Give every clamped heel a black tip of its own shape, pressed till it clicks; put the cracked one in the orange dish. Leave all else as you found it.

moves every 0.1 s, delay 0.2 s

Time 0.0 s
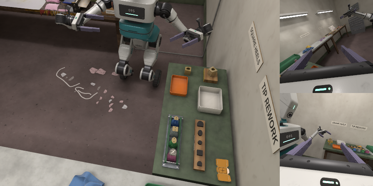C552 R440703554599507491492498400128e378747617 L562731536414507450453529584128e605781619

hold
R500498500 L500498500
R500492500e500492500 L500492500e500492500
R500485500e500484500 L500484500e499484500
R500478501e500479500 L500478500e500478500
R500474500e500476499 L500474500e502476499
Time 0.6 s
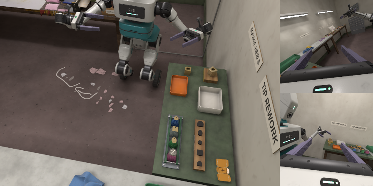C552 R440700553599507491492498400128e378743617 L562727536414507450453529584128e605777619

R500475500e500476499 L500475500e502477499
R500477500e500478499 L500477500e501478499
R500480500e500480500 L500480500e500480500
R500481500e500481501 L500481500e499481500
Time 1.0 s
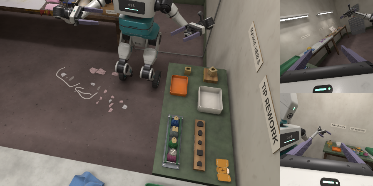C552 R440689554599507491492498400128e378733616 L562716536414507450453529584128e606767619

R500480500e500480500 L500480500e500480500
R500479500e500479500 L500480500e500480500
R500480500e500480500 L500481500e500480501
R500485500e500483502 L500484500e498482502
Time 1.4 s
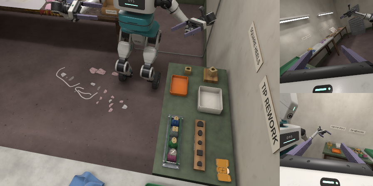C552 R440680554599507491492498400128e378724616 L562707536414507450453529584128e606758618

R500491500e500489502 L500491500e496488503
Re500496502
L500500500
hold
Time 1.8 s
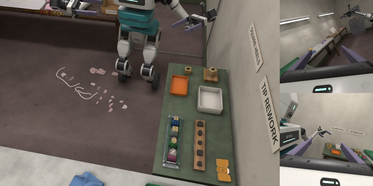C552 R440675554599507491492498400128e378719617 L562703536414507450453529584128e604753619

hold
hold
B502500497
B507500489
B515500478
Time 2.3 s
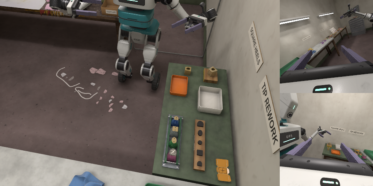C552 R440675554599507491491498400128e378719617 L562703536414507450454529584128e604753619

R499501499 B523499467
L498500498 B530499456
B536498446
R499500500 B542498438
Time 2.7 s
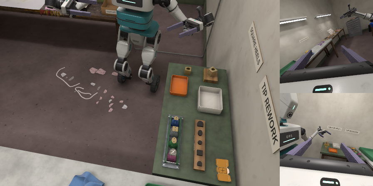C552 R427675551598507482482498402128e371719620 L547703522409507458462529588128e597753600

R498500500 B546497432
B549497428
L499500500 B551496425
B552496423
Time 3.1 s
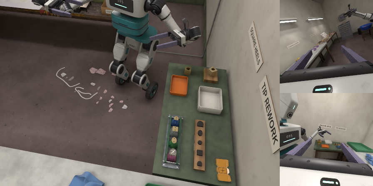C552 R399675549592507462462498407128e359719629 L510703496403507478480529594128e576753563

B552496423
B550497426
B547497430
B543497436
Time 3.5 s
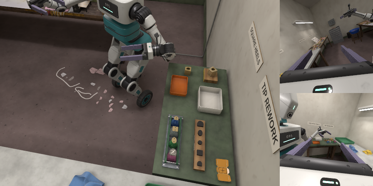C552 R367675554581507442442498419128e346719641 L463703477400507501503529596128e542753527

B538498444
B532499453
B525499462
L502500500 B518499473
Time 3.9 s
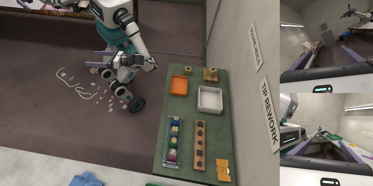C552 R344676563570507429428498430128e339719652 L425703470402507518520529594128e512753505

R501500500 B510500485
R502500499 L503499500
B501500504
B503500510
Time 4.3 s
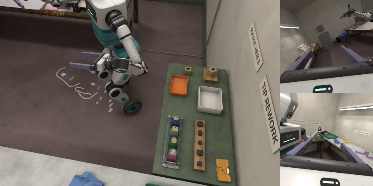C552 R338676566566507425425498434128e337719655 L414703469403507523525529593128e502753499

B506500515
R499500499 L499501499 B509500520
B511500525
R500500499 B513501529
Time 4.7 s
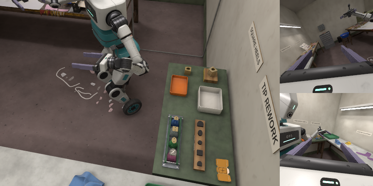C552 R338675560569507428428498431128e333719649 L418703467402507519520529594128e505753501

B515501534
L501500499 B516500540
B518500545
B520501549
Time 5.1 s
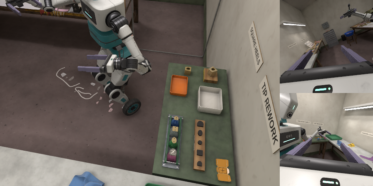C552 R338676545576507435435498424128e324719633 L427703460401507509510529595128e510753504

R500500499 B522501553
B524501557
B525502561
L500500500 B526502564
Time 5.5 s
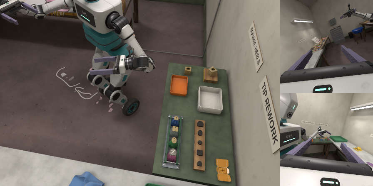C552 R340675523585507448449498414128e312719607 L442703453401507493495529596128e517753509

R501500499 B528502568
B529502571
B530502574
B531502577
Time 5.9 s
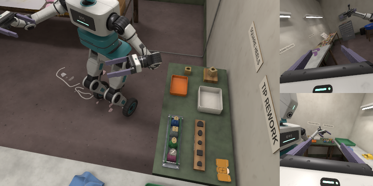C552 R349675494594507467467498406128e304719571 L463702448404507472476529592128e524753517

B533502579
B533502580
B534503582
L501500501 B534503584
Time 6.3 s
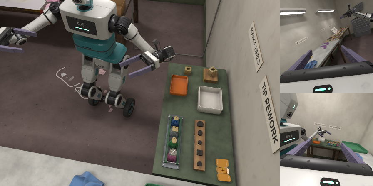C552 R365676464599507491491498400128e304719529 L487703446413507450454529584128e530753529

R501500500500500500500 B535503585
B535503585
B535503585
B535502585
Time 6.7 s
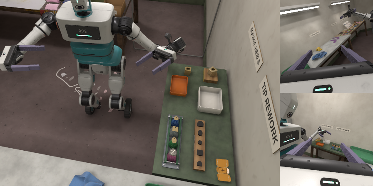C552 R391676438598507517517498401128e315719484 L514702452429507430434529569128e534753543

B535502585
B534503585
B534503584
B534503582
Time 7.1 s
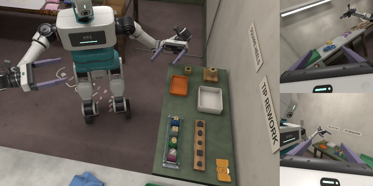C552 R423676419591507542542498409128e338719444 L538702464450507414418529550128e534753557

B533502580
B532502578
L500500500 B531502576
B530502574
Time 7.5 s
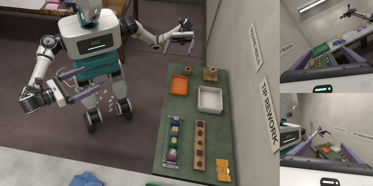C552 R457676409578507563563498422128e368719412 L557703481472507404409529528128e530753570

B529502571
B528502568
B527502564
B525501560
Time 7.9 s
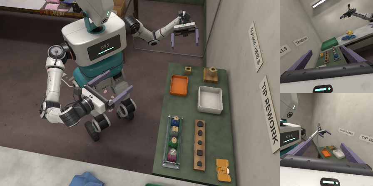C552 R488676407562507578578498438128e400719391 L570703499494507400405529508128e524753580

B523501557
B521501553
L500500500 B520501548
L500500499 B518501543
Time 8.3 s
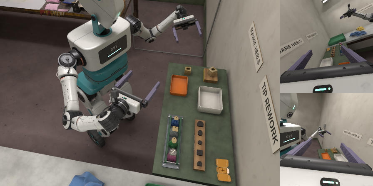C552 R513676411547507588588498453128e429719379 L577703516512507401405529491128e518753588

R499500499 B516501539
B514500535
B512500530
B510500524
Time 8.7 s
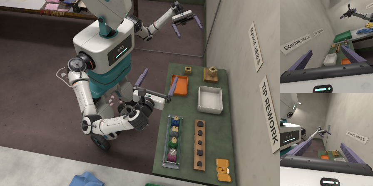C552 R529676416536507593593498464128e451719374 L581703528524507403407529479128e513753592

B508500518
B506500513
R499500499 L500500499 B503500509
L500500499
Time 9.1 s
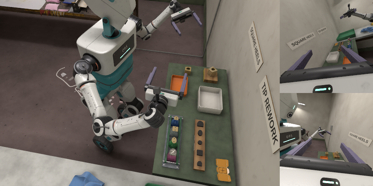C552 R537676419531507595595498469128e461719373 L582703534529507405408529474128e511753594

hold
hold
hold
hold
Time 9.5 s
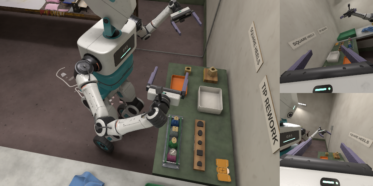C552 R538676419530507595595498470128e462719373 L582703534530507405408529473128e510753594

R500508495499504502496
R500517489497509505490
R499523484496513507500
R499526482495515509490
R499528480494515509500
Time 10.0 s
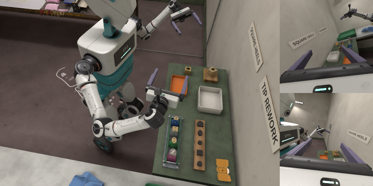C552 R538680416538511592592501461118e454721370 L582703535530507405408529473128e510753594

R499529480494515509494
R499529480495516509500
R499529480495516509494
R498528479495515509500
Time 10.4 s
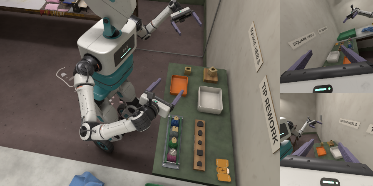C552 R537693408556525579580509440106e439721367 L582703535530507405408529473128e510753594

R498528479495515509494
R498528479495515509500
R497529479494515509494
R497529479494516509500
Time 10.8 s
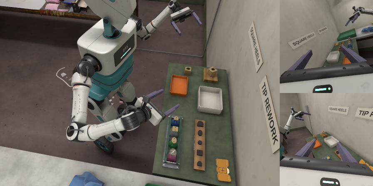C552 R537705398569539562562514423094e426719366 L582703535530507405408529473128e510753594

R497528479495516509494
R496528479495515509500
R496529479495515509494
R496529478495516509500
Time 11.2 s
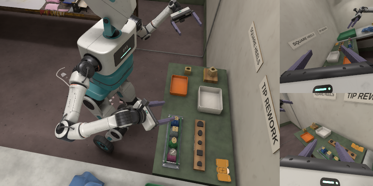C552 R535718389575553541540514409082e417715366 L582703535530507405408529473128e510753594

R495528478494516509494
R495528479494515509500
R495528479495515509494
R494528478495516509500
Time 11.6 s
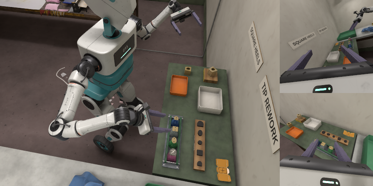C552 R533730380574565518515510402070e413712366 L582703535530507405408529473128e510753594

R494526479495515509496
R495522483495513507500
R496517487496510506500
R498510493498506503500
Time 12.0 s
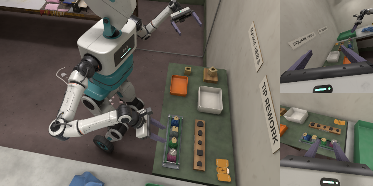C552 R531742370566575497492503400060e415713366 L582703535530507405408529473128e510753594

R499503497
hold
hold
hold
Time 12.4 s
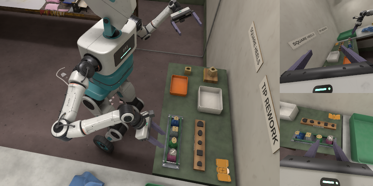C552 R530746368563577490484500401060e416714366 L582703535530507405408529473128e510753594

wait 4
R510507495
R520514489500501501497
R528520486500502501500
R530522484500502500500
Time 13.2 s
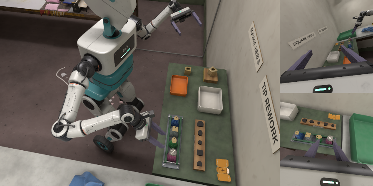C552 R533748366563577490484500401060e420717366 L582703535530507405408529473128e510753594

R524521487500502499500
R516519491
R509517495
R505514498
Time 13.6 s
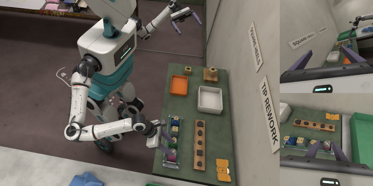C552 R544757360562578489482501402057e429723367 L582703535530507405408529473128e510753594

R502509500
hold
hold
R499500500500500500460
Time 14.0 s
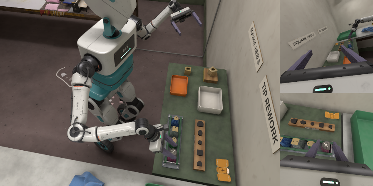C552 R546762360562577489482500402057e430725368 L582703535530507405408529473128e510753594

R499500499500500500460
R500500500500500500460
R500500500500500500460
R500500500500500500490
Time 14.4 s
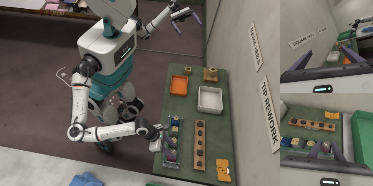C552 R546762359562577489482500402035e430725368 L582703535530507405408529473128e510753594

R500500500500500500490
R500500500500500500490
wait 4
R500494500
R500487500
R500480500
R501472502
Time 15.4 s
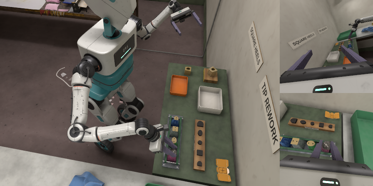C552 R546762359561578489482500402035e431724367 L582703534530507405408529473128e510753594

R502461507
R504458515499499497500
R505486531500497500500
R510497545500496500500
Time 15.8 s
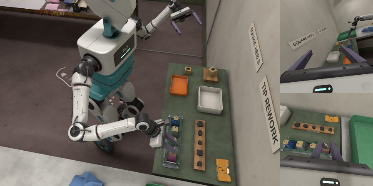C552 R546750363562577489482500402034e433721367 L581702535530507405408529473128e510753594

R510501553500496500500
R510502555500496500500
R510502554500496500500
R511501553501495500500
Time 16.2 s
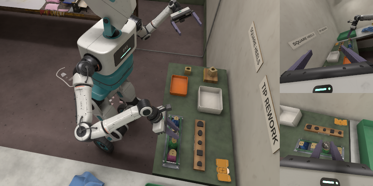C552 R551750384563577492488500401034e441725368 L582703535530507405408529473128e510753594

R511501554501495500500
R510501554500495499500
R510501554500496499500
R510501554500496500500
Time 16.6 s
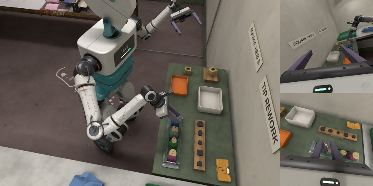C552 R555750408564577497495500400034e454729373 L582703535530507405408529473128e510753594

R510502554500496500500
R510502553500495500500
R510501553501495500500
R510501553501496500500
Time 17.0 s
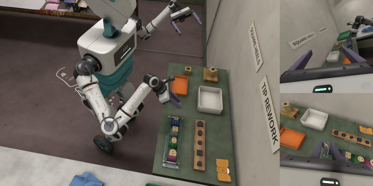C552 R560751432564577500501500400034e469731383 L582703535530507405408529473128e510753594

R510502554500496500500
R510502554500495499500
R510504554500495499500
R510508552500496500500
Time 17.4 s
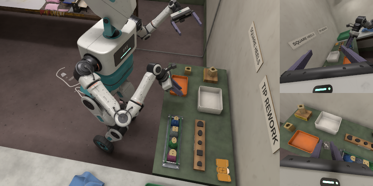C552 R564752455564577505507500400034e483732396 L582703535530507405408529473128e510753594

R510514550501496500500
R509520547501495499500
R506522538500496499500
R504520528500497500500
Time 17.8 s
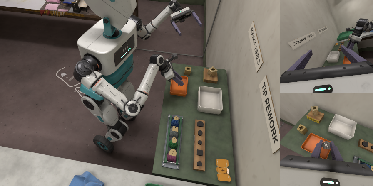C552 R568758477564577509514500401034e492733410 L582703535530507405408529473128e510753594

R502512515
hold
hold
hold
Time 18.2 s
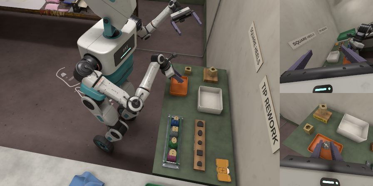C552 R570763485563577510516500401034e493735415 L582703535530507405408529473128e510753594

R500510500
R500519500
R500521499
R500520499e497502495
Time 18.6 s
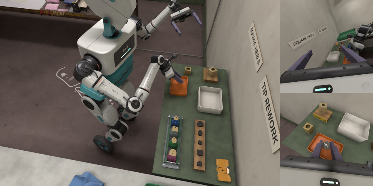C552 R570767485563577510516500401034e492737415 L582703535530507405408529473128e510753594

R500517500e500495493
R500514500500500500518e500497495
R500509500
hold
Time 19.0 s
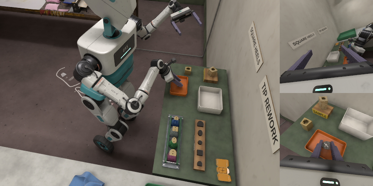C552 R570775485564577510516500401034e491737413 L582703535530507405408529473128e510753594

hold
hold
hold
hold
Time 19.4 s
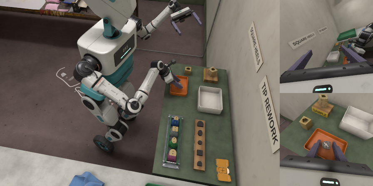C552 R570776485563577510516500401052e491737413 L582703535530507405408529473128e510753594

hold
R500485500500501500500
R500469498500503499500
R502458492500505499500
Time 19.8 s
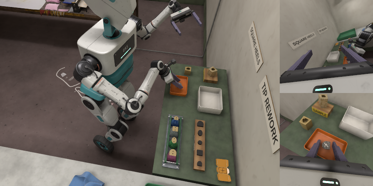C552 R570773485563577510516500401052e491736413 L582703535530507405408529473128e510753594

R506456482500506500500
R510467467500506500500
R513482455500506500500
R515493448500506500500
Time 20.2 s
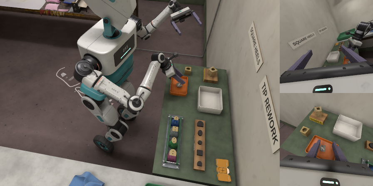C552 R572756477565576505508500400052e494729411 L582703535530507405408529473128e510753594

R516498447500506500500
R516501447500506500500
R516501447500506499500
R516501447500505499500
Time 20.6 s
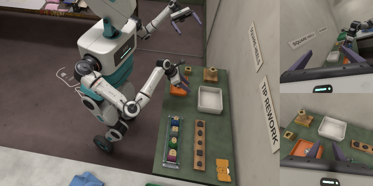C552 R579755454565576499499500400052e489727400 L582703535530507405408529473128e510753594

R516502448499505500500
R516504448499505500500
R515509449500506499500
R514517450500506499500
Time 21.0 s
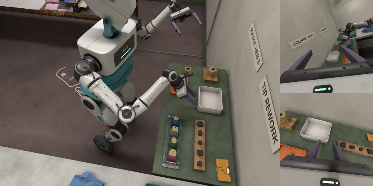C552 R586756431565576494491500400052e484725392 L582703535530507405408529473128e510753594

R513524455500505500500
R510524464500504500500
R507521475500504499500
R503514487
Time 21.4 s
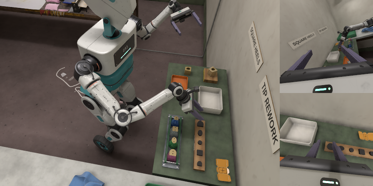C552 R591764411564576490483501401052e480727389 L582703535530507405408529473128e510753594

R501507496
R500503500
hold
hold
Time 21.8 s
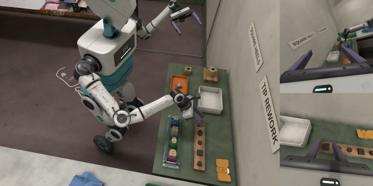C552 R592768408565575488481501402052e479729389 L582703535530507405408529473128e510753594

hold
hold
R500507500
R500513500
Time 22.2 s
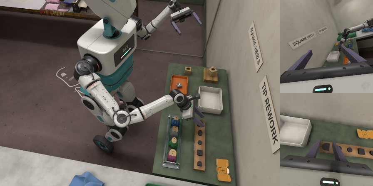C552 R592769408565575488481501402052e479729389 L582703535530507405408529473128e510753594

R499514500
R500509500
R500505500
hold
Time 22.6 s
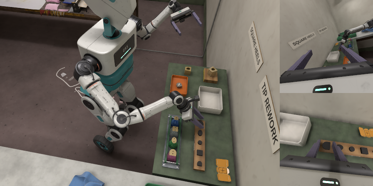C552 R592774408565575488481500402052e478731390 L582703535530507405408529473128e510753594

hold
R500500500500500500460
R500500500500500500460
R500501500500500500460
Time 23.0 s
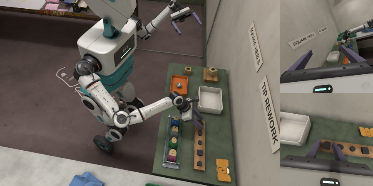C552 R592774408565575488481500402052e478731390 L582703535530507405408529473128e510753594

R500501500500500500460
R500501500500500501490
R500501500500500501490
R500501500500500500490
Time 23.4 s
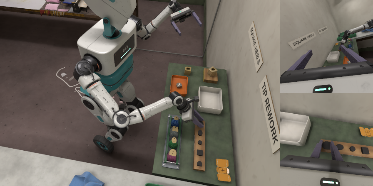C552 R592774408564576488481500402034e479731390 L582703535530507405408529473128e510753594

hold
hold
hold
hold
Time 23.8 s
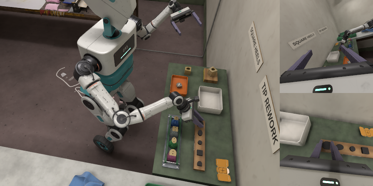C552 R592774408565575488481500402034e478731390 L582703535530507405408529473128e510753594

hold
R500493500
R499485500
R498474497
R494469491
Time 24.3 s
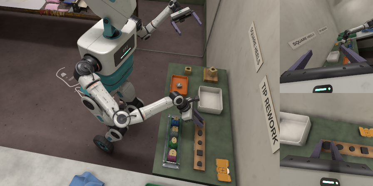C552 R592771408564576488481500402034e479730389 L582703535530507405408529473128e510753594

R484474479
R474484466
R469489461
R468491461
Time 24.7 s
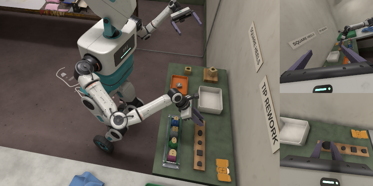C552 R585761399565575488481500402034e473726382 L582703535530507405408529473128e510753594

R468491461
R469491461
R469493461
R468494461
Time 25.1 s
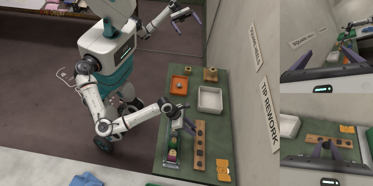C552 R571757382565575488481500402034e457724372 L582703535530507405408529473128e510753594

R467496460
R468499462
R473500468
R480500477
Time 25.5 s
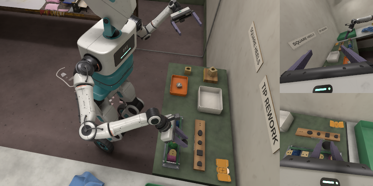C552 R557755365565575488482500402034e440720367 L582703535530507405408529473128e510753594

R490500487
hold
hold
hold
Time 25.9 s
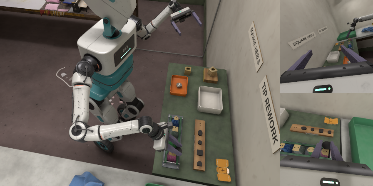C552 R551755358565576488482500402034e434719366 L582703535530507405408529473128e510753594

hold
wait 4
R491503502
R484505503
R486507502
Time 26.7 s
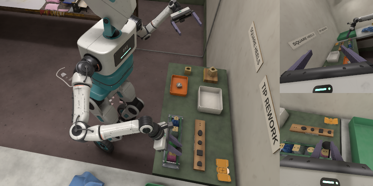C552 R550755359564576488481500402034e433719366 L582703535530507405408529473128e510753594

R492508501
R497507501
R499505501
R499505500
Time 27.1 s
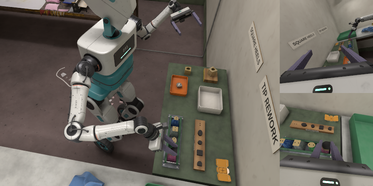C552 R546758360565575488481500402034e428719366 L582703535530507405408529473128e510753594

R500505500
R500505499
R500506500500500501500
R500506500
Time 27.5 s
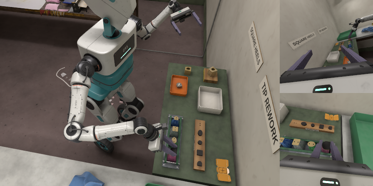C552 R546759360565575488481500402034e428719366 L582703535530507405408529473128e510753594

hold
hold
R499511500500500502500
R498517500501500503500
R497522501
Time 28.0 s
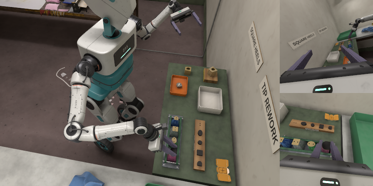C552 R546760360564575488481500402034e428720366 L582703535530507405408529473128e510753594

R496526501501500505500
R496528501
hold
R498516501502500504500
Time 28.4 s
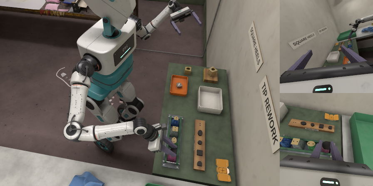C552 R546762360565575487481499402034e428720366 L581703535530507405408529473128e510753594

R499506500501500502500
R500500500501500500500
R501496500
R501495500500500499500
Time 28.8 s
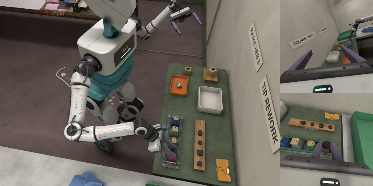C552 R546762360565575488481500402034e428720366 L582703535530507405408529473128e510753594

hold
hold
R500498500500500500500
R500501500500500500518
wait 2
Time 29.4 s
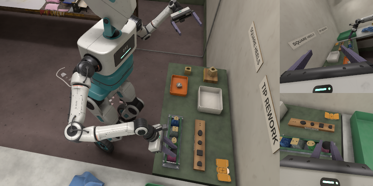C552 R546762360564576488481500402034e428720366 L582702535530507405408529473128e510753594

hold
R499503501
hold
R499499500
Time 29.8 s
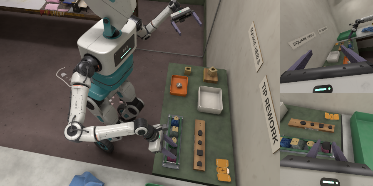C552 R546762360564575488481500402052e428720366 L582703535530507405408529473128e510753594

R501487500e502493498
R505476499
R522481493
R539493488
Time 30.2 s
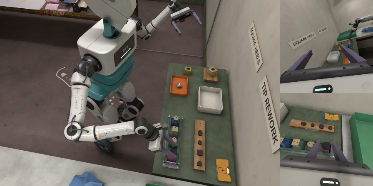C552 R547757359564575488481500402052e429718365 L582702535530507405408529473128e510753594

R548503486
R548509486500500500494
R545518486
R541525487499501499491
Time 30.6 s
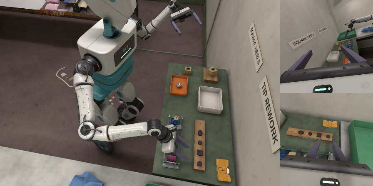C552 R565756354564576489482501402052e449720368 L582703535530507405408529473128e510753594

R532526490
R522521492
R511514495
R504508498
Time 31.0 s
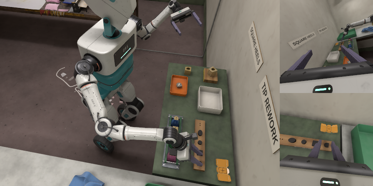C552 R580766349564576488481500402043e463722375 L582703535530507405408529473128e510753594

hold
hold
hold
R499507500
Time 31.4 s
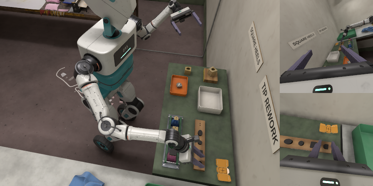C552 R581768349564575488481500402043e464723376 L582703535530507405408529473128e510753594

R499514500
R500514500
R500510500
R500506501
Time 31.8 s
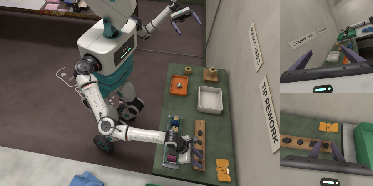C552 R580773349564575487481500402043e464724376 L582703535530507405408529473128e510753594

hold
R500500500
R500500500500500500460
R500500500500500500460
R500500500500500500460
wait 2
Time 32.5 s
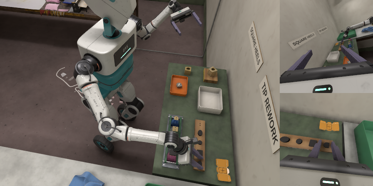C552 R580774349564575487481500402043e464725376 L582703535530507405408529473128e510753594

R500500500500500500474
R500500500
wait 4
R500493500
R500484501
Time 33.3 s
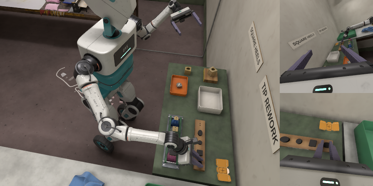C552 R580774349564575487481500402023e464725376 L582703535530507405408529473128e510753594

R499474504
R496470510
R491475525
R486485541
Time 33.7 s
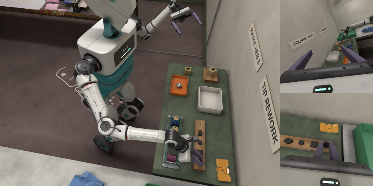C552 R580766350565575487481500402023e463722374 L582703535530507405408529473128e510753594

R484490548
R484491548
R484491549
R483492549
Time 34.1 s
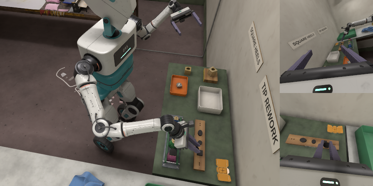C552 R574759368565575487481499402023e456723372 L582703535530507405408529473128e510753594

R483493549
R484495549
R484498549
R484499547
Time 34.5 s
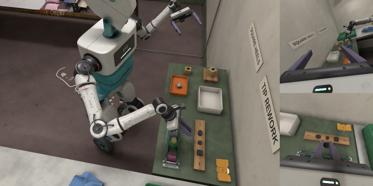C552 R567755389565575487481500402023e455725372 L582703535530507405408529473128e510753594

R487499540
R490500530
R494501516
hold
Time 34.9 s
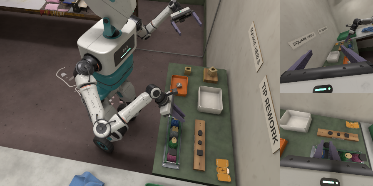C552 R560755408565575487481500402023e459727375 L582703535530507405408529473128e510753594

hold
R501500500
hold
hold
hold
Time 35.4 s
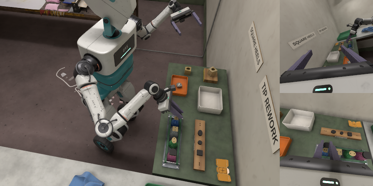C552 R560755410564575487481500402023e460728375 L582703535530507405408529473128e510753594

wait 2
R493503501
R488505501
R490507501
R494508501
R497507501
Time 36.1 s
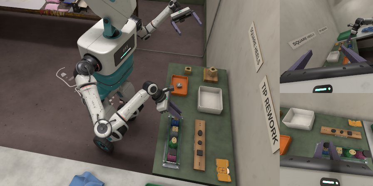C552 R556756411565575487481500402023e457729374 L582703535530507405408529473128e510753594

R499505500
R500504500
R501505500
R500505500
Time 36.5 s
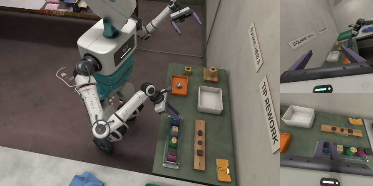C552 R555759411564575487481500402023e455730375 L582703535530507405408529473128e510753594

R500505500500500501500
R500505500
hold
hold
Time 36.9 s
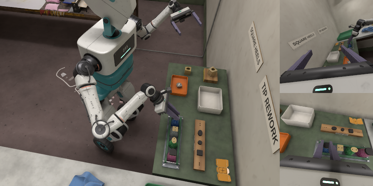C552 R555760411564576487481500402023e455730375 L582703535530507405408529473128e510753594

R499509500501500501500
R498515501501500502500e497501499
R497519501501500504500
R496522501
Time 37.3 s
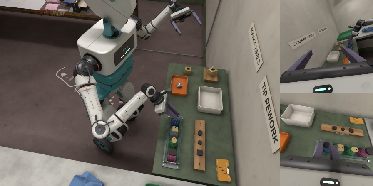C552 R555761411565575488481500402023e455730374 L581702535530507405408529473128e510753594

R496523501501500505500
R496522501
R497515500501500504500
R499506500500500503500
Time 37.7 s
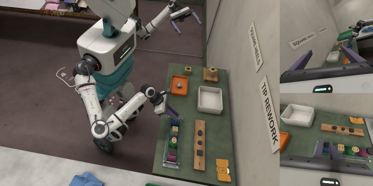C552 R555762411565575487481500402023e454730374 L581702535530507405408529473128e510753594

R500500500500500501500
R501496500500500500500
R501495500
hold
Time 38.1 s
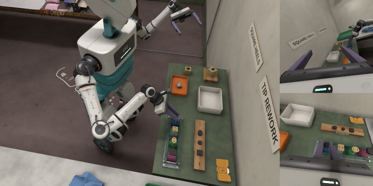C552 R555762411565575487481500402023e455730374 L582703535530507405408529473128e510753594

hold
R500498500
R500501500500500500518
R499502500
hold
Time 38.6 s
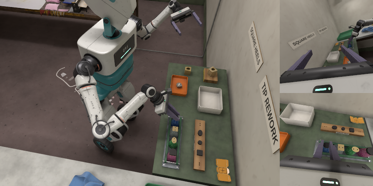C552 R555762411564576488481500402023e455730375 L582702534530507405408529473128e510753594

hold
hold
hold
R500499500
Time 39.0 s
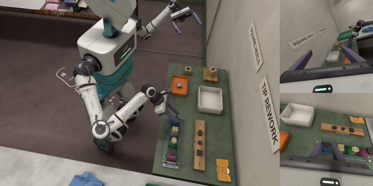C552 R555762411564576488481500402041e455730375 L582703535530507405408529473128e510753594

R501486499
R506475497
R522480489
R538493480
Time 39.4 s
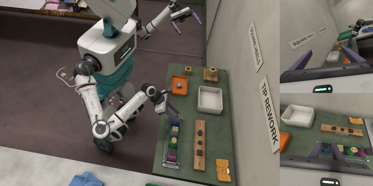C552 R556756410564576488481500402041e457728374 L582703535530507405408529473128e510753594

R545503476
R545509476500500500508
R543517477
R539525479500500499513
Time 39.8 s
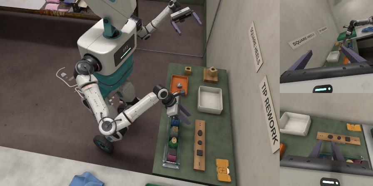C552 R574756401563576488481500402041e466725378 L582703535530507405408529473128e510753594

R531526483
R522522488
R511515494
R503508498
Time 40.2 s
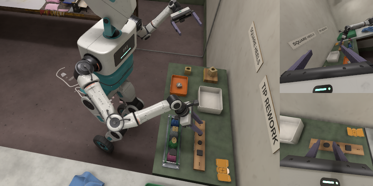C552 R588766394564576488481501402054e473727383 L582703535530507405408529473128e510753594

R500503500
hold
hold
hold
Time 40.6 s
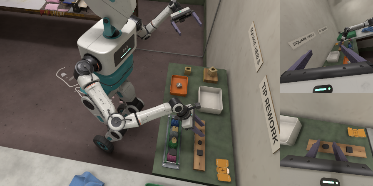C552 R589768393564576488481500402054e474728384 L582703535530507405408529473128e510753594

R500507500
R499514500
R499514500
R500510500
R500506500
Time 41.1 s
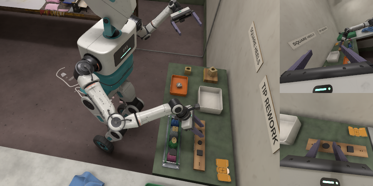C552 R589772393564576488481500402054e473729384 L582703535530507405408529473128e510753594

hold
R500500500
R500500500500500500460
R500500500500500500460
R500500500500500500460
hold
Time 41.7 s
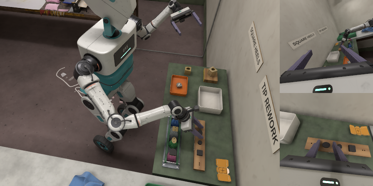C552 R589774393564576488481500402054e473730384 L582703535530507405408529473128e510753594

R500500500500500500460
R500500500500500500465
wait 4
R500493500
R500485500
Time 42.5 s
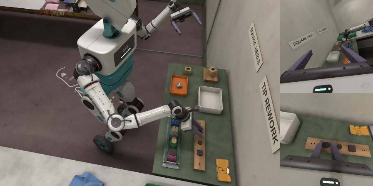C552 R589774393564576488481500402034e473730384 L582703535530507405408529473128e510753594

R497475499
R492470496
R479472489
R464480482
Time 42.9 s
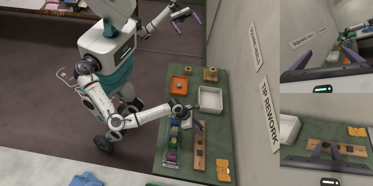C552 R588766393564576488481500402034e472726382 L582703535530507405408529473128e510753594

R457485479
R456487479
R456490479
R457494479
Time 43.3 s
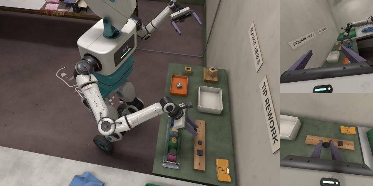C552 R572757385564575488481500402034e457724372 L582703534530507405408529473128e510753594

R463497482
R472499487
R485500493
hold
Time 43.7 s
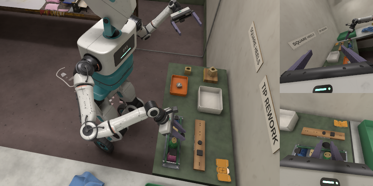C552 R555754377564576488481500402034e440722367 L582703535530507405408529473128e510753594

hold
hold
hold
hold
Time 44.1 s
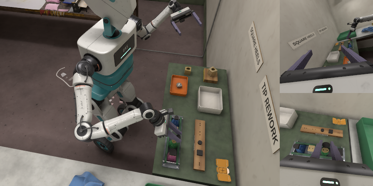C552 R553755376564576488481500402034e439721367 L582703535530507405408529473128e510753594

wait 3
R494503501
R488506502500499500500e486496497
R489508501
R493508500
R497507500
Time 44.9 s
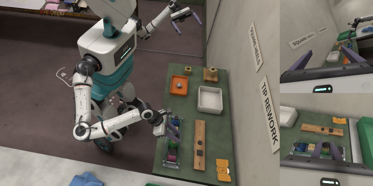C552 R550756376564576488482500402034e435721366 L582703535530507405408529473128e510753594

R499505500
R500504500
R500505500
R500505500
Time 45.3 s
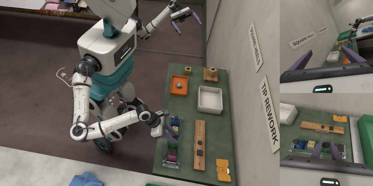C552 R549759376564576488482500402034e434721366 L582703535530507405408529473128e510753594

R500506500500500501500
hold
hold
R500505500
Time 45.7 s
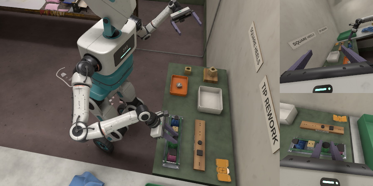C552 R549760376564576488482500402034e434721367 L582703535530507405408529473128e510753594

hold
R500506500
R499511500500500502500
R498517501501500503500
R497522501501500504500
R497526501
R496528501502500505500
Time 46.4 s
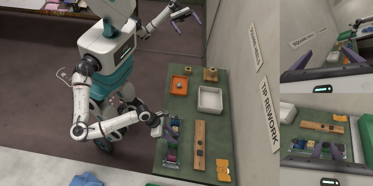C552 R549760377564576488481500402034e434722367 L581702535530507405408529473128e510753594

R496526501502500506500
R497516501502500505500
R499506501501500502500
R500500500501500501500
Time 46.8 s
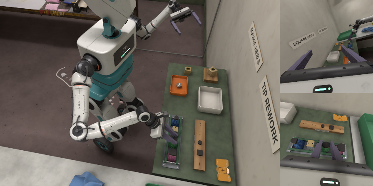C552 R549762376564575487482499402034e434723367 L581703535530507405408529473128e510753594

R501495500501500500500
R501494500
R501494500500500499500
hold
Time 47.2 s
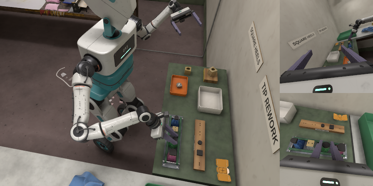C552 R549762376564576488482500402034e434722367 L582703534530507405408529473128e510753594

hold
R500497500500500499500
R499500500500500500518
R499501500
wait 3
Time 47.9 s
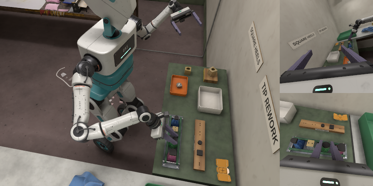C552 R549762376564576488482500402034e434722367 L582703535530507405408529473128e510753594

hold
R499500501
R501488500
R506476498
R522481492
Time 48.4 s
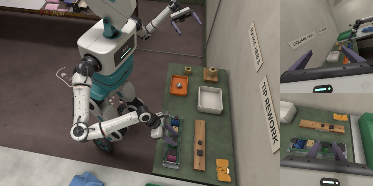C552 R549761377563576488481500402052e434722367 L582703535530507405408529473128e510753594

R539493486
R547503483500500500500
R547509482500500499497
R544518483
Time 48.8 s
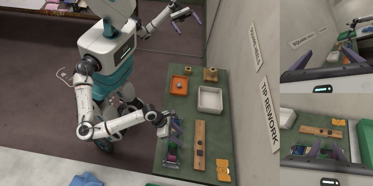C552 R561755372563576488482500402052e448721369 L582703535530507405408529473128e510753594

R541525485
R532526488
R522521491
R511514495
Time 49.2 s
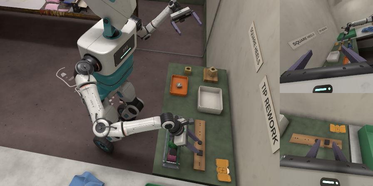C552 R579763365563576489482501402050e463724375 L582703535530507405408529473128e510753594

R504508499
hold
hold
hold
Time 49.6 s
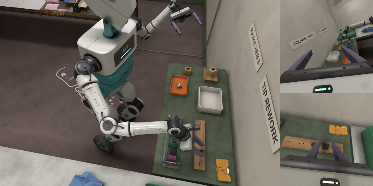C552 R583768364564576488482500402049e466725377 L582703535530507405408529473128e510753594

hold
R499507500
R499514500
R500515499
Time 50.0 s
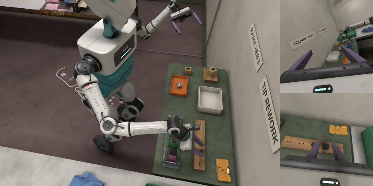C552 R583769364564576488482500402049e465725377 L582703535530507405408529473128e510753594

R500510500
R500505500
hold
hold
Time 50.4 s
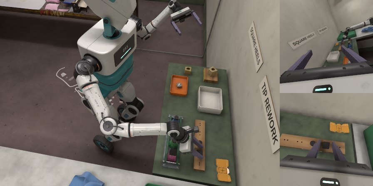C552 R583774363564576488482500402049e465727378 L582703535530507405408529473128e510753594

R500500501500500500460
R500500501500500500460
R500500500500500500460
R500500500500500500461
hold
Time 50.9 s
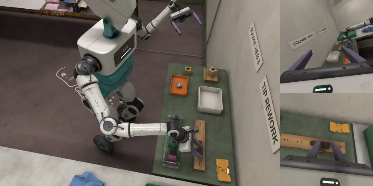C552 R583774364564576488482500402030e465727378 L582703535530507405408529473128e510753594

hold
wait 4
R500493500
R500485500
R498475502
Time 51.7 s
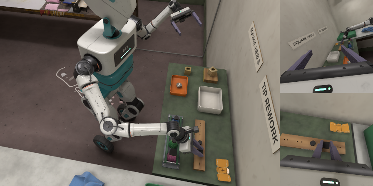C552 R583773364564576488482500402029e465727378 L582703535530507405408529473128e510753594

R494470506
R484473517
R474479529
R468485535
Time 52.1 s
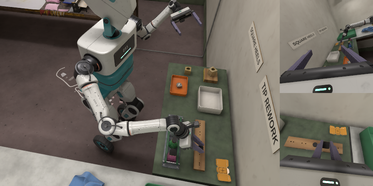C552 R580762367564576488482500402029e462723375 L582703535530507405408529473128e510753594

R467487536
R467491537
R468493536e483498494
R473497530
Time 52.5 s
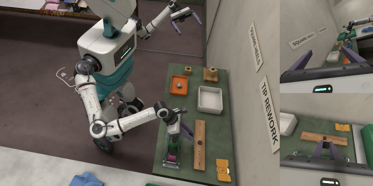C552 R566755383565575488481500402029e453724371 L582703535530507405408529473128e510753594

R480500522
R489502512
R496501504
hold
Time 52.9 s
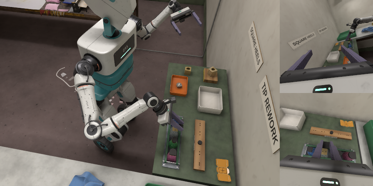C552 R557755393564576488481500402029e448724370 L582703535530507405408529473128e510753594

hold
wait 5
R493502501
R487505503500501500500
R488507502
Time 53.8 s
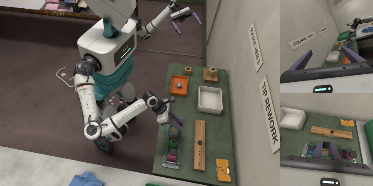C552 R557755393564576488482500402029e447724369 L582703535530507405408529473128e510753594

R494508501
R498507501
R499505500
R500504500
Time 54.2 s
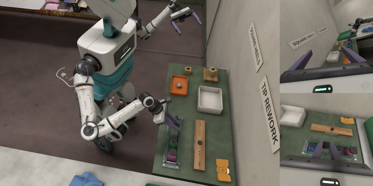C552 R552758394564576488481500402029e444725369 L582703535530507405408529473128e510753594

R500505500
R500505500
R499505500
R499506500500500501500
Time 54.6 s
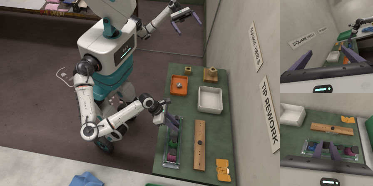C552 R552759394564576488481500402029e444726369 L582703535530507405408529473128e510753594

hold
hold
R498510500501500502500
R498516500501500503500
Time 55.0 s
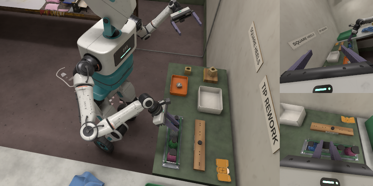C552 R552760394565575487481500402029e443726369 L582703535530507405408529473128e510753594

R497521501501500504500
R496525501501500505500
R496527501
hold
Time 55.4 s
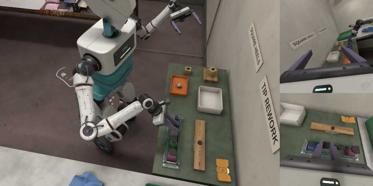C552 R552761394565575487481500402029e443726370 L581702535530507405408529473128e510753594

R497514500501500504500
R499506500501500503500
R500500500501500502500
R501495500501500500500
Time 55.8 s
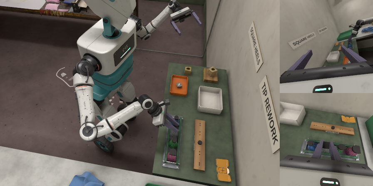C552 R552762394565575487481500402029e443727370 L582703535530507405408529473128e510753594

R501494500
hold
hold
hold
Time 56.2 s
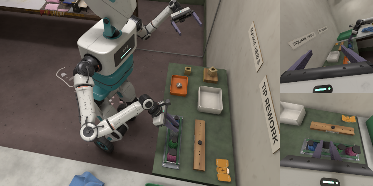C552 R552762394564576488481500402029e443727370 L582703534530507405408529473128e510753594

R500498500500500500500
R500501500500500500517
hold
hold
hold
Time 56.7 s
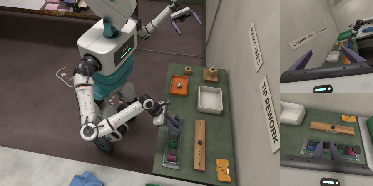C552 R552761394564576488481500402037e443727370 L582702535530507405408529473128e510753594

R498501500
R497489500
R494476501500500501506
R481470504
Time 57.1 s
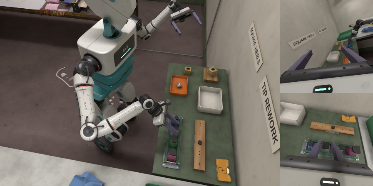C552 R552759394564576488481500402046e443726369 L582703534530507405408529473128e510753594

R467471507500500500505
R459474508
R457478508500500500503e471481493
R464483507e473482494
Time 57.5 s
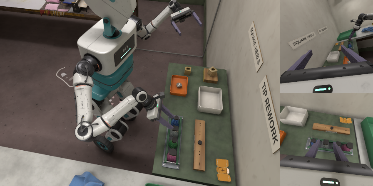C552 R540747396564576488481500402057e436720366 L582703535530507405408529473128e510753594

R473487506
R485493503
R495499501
hold
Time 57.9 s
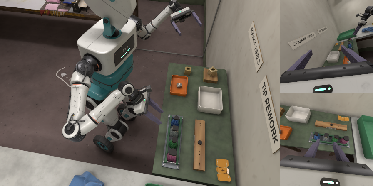C552 R528741398564575487481500402060e427714364 L582703535530507405408529473128e510753594

R500501500500500501500
R500500500
hold
hold
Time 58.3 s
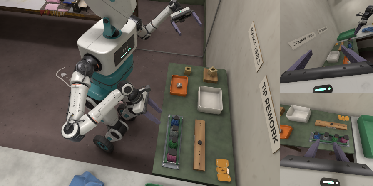C552 R528741398564576487481500402060e428714364 L582703535530507405408529473128e510753594

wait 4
R508505492501500502489
R517511483501500504470
R525516475501500506500
R529518471501500506460
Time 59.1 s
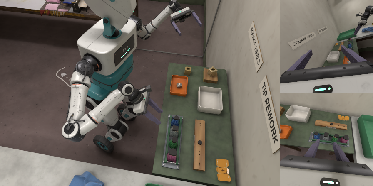C552 R530742396562578488481500402060e430715365 L582703535530507405408529473128e510753594

R531519469501500507471
R530519470501500507480
R525518475501500506500
R519515481500500504500
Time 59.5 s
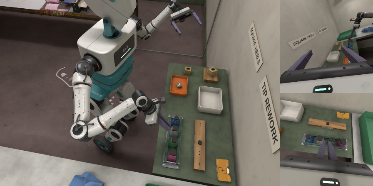C552 R543750383553584490481500402001e441718366 L582703535530507405408529473128e510753594

R511513489
R504512496
R500511498
R500510499500501500500
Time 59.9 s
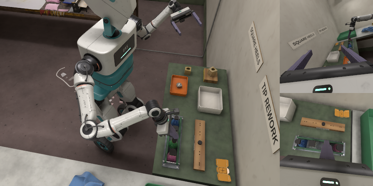C552 R549757377549587491482500402000e446719367 L582703535530507405408529473128e510753594

R499510500501501501500
R498512501501500502500
R497518501
R497522501501500504500
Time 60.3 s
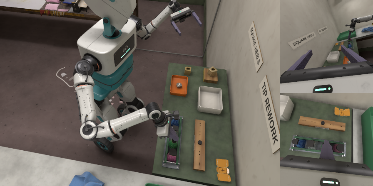C552 R549760376549587490481500402000e445720368 L582702535530507405408529473128e510753594

R497524501
hold
R499513501500500502500
R500505500500500500500
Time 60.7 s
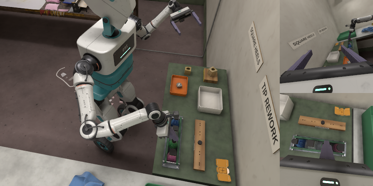C552 R549760376549587490481500402000e445720368 L581702535530507405408529473128e510753594

R501503500
hold
hold
hold
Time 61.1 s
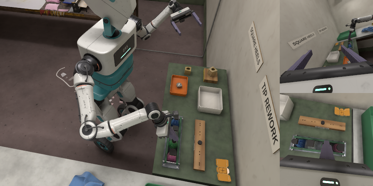C552 R549760376549587490481500402000e445721368 L582703535530507405408529473128e510753594

R499489501
R496476501500500500523
R482468503
R467470507500500500540
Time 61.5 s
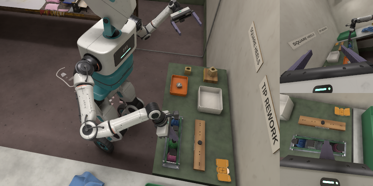C552 R549757377549587490481500402000e445719367 L582703534530507405408529473128e510753594

R458473508501500500540
R457477508501500501540
R464482507500499501524
R473487506
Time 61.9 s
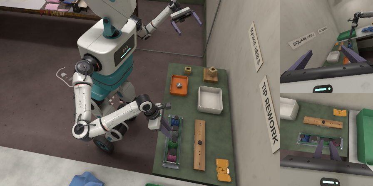C552 R535745379549586490480500402047e433713364 L582703535530507405408529473128e510753594

R485493503
R495498501
hold
hold
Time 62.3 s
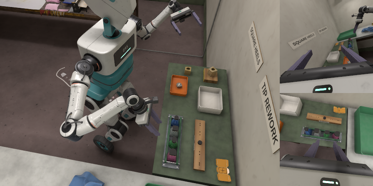C552 R525740381549587490481500402060e427710364 L582703535530507405408529473128e510753594

hold
hold
hold
hold
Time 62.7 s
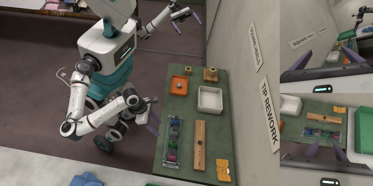C552 R525740381549587491481500402060e427710364 L582703535530507405408529473128e510753594

hold
hold
hold
hold
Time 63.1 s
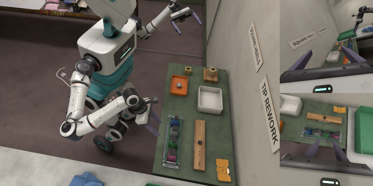C552 R525740381549587491481500402060e427710364 L582703535530507405408529473128e510753594

hold
hold
hold
hold
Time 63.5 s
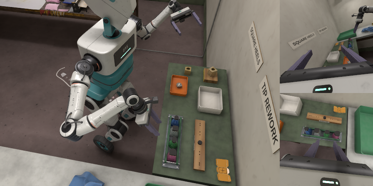C552 R525740381549587491481500402060e427710364 L582703535530507405408529473128e510753594

done
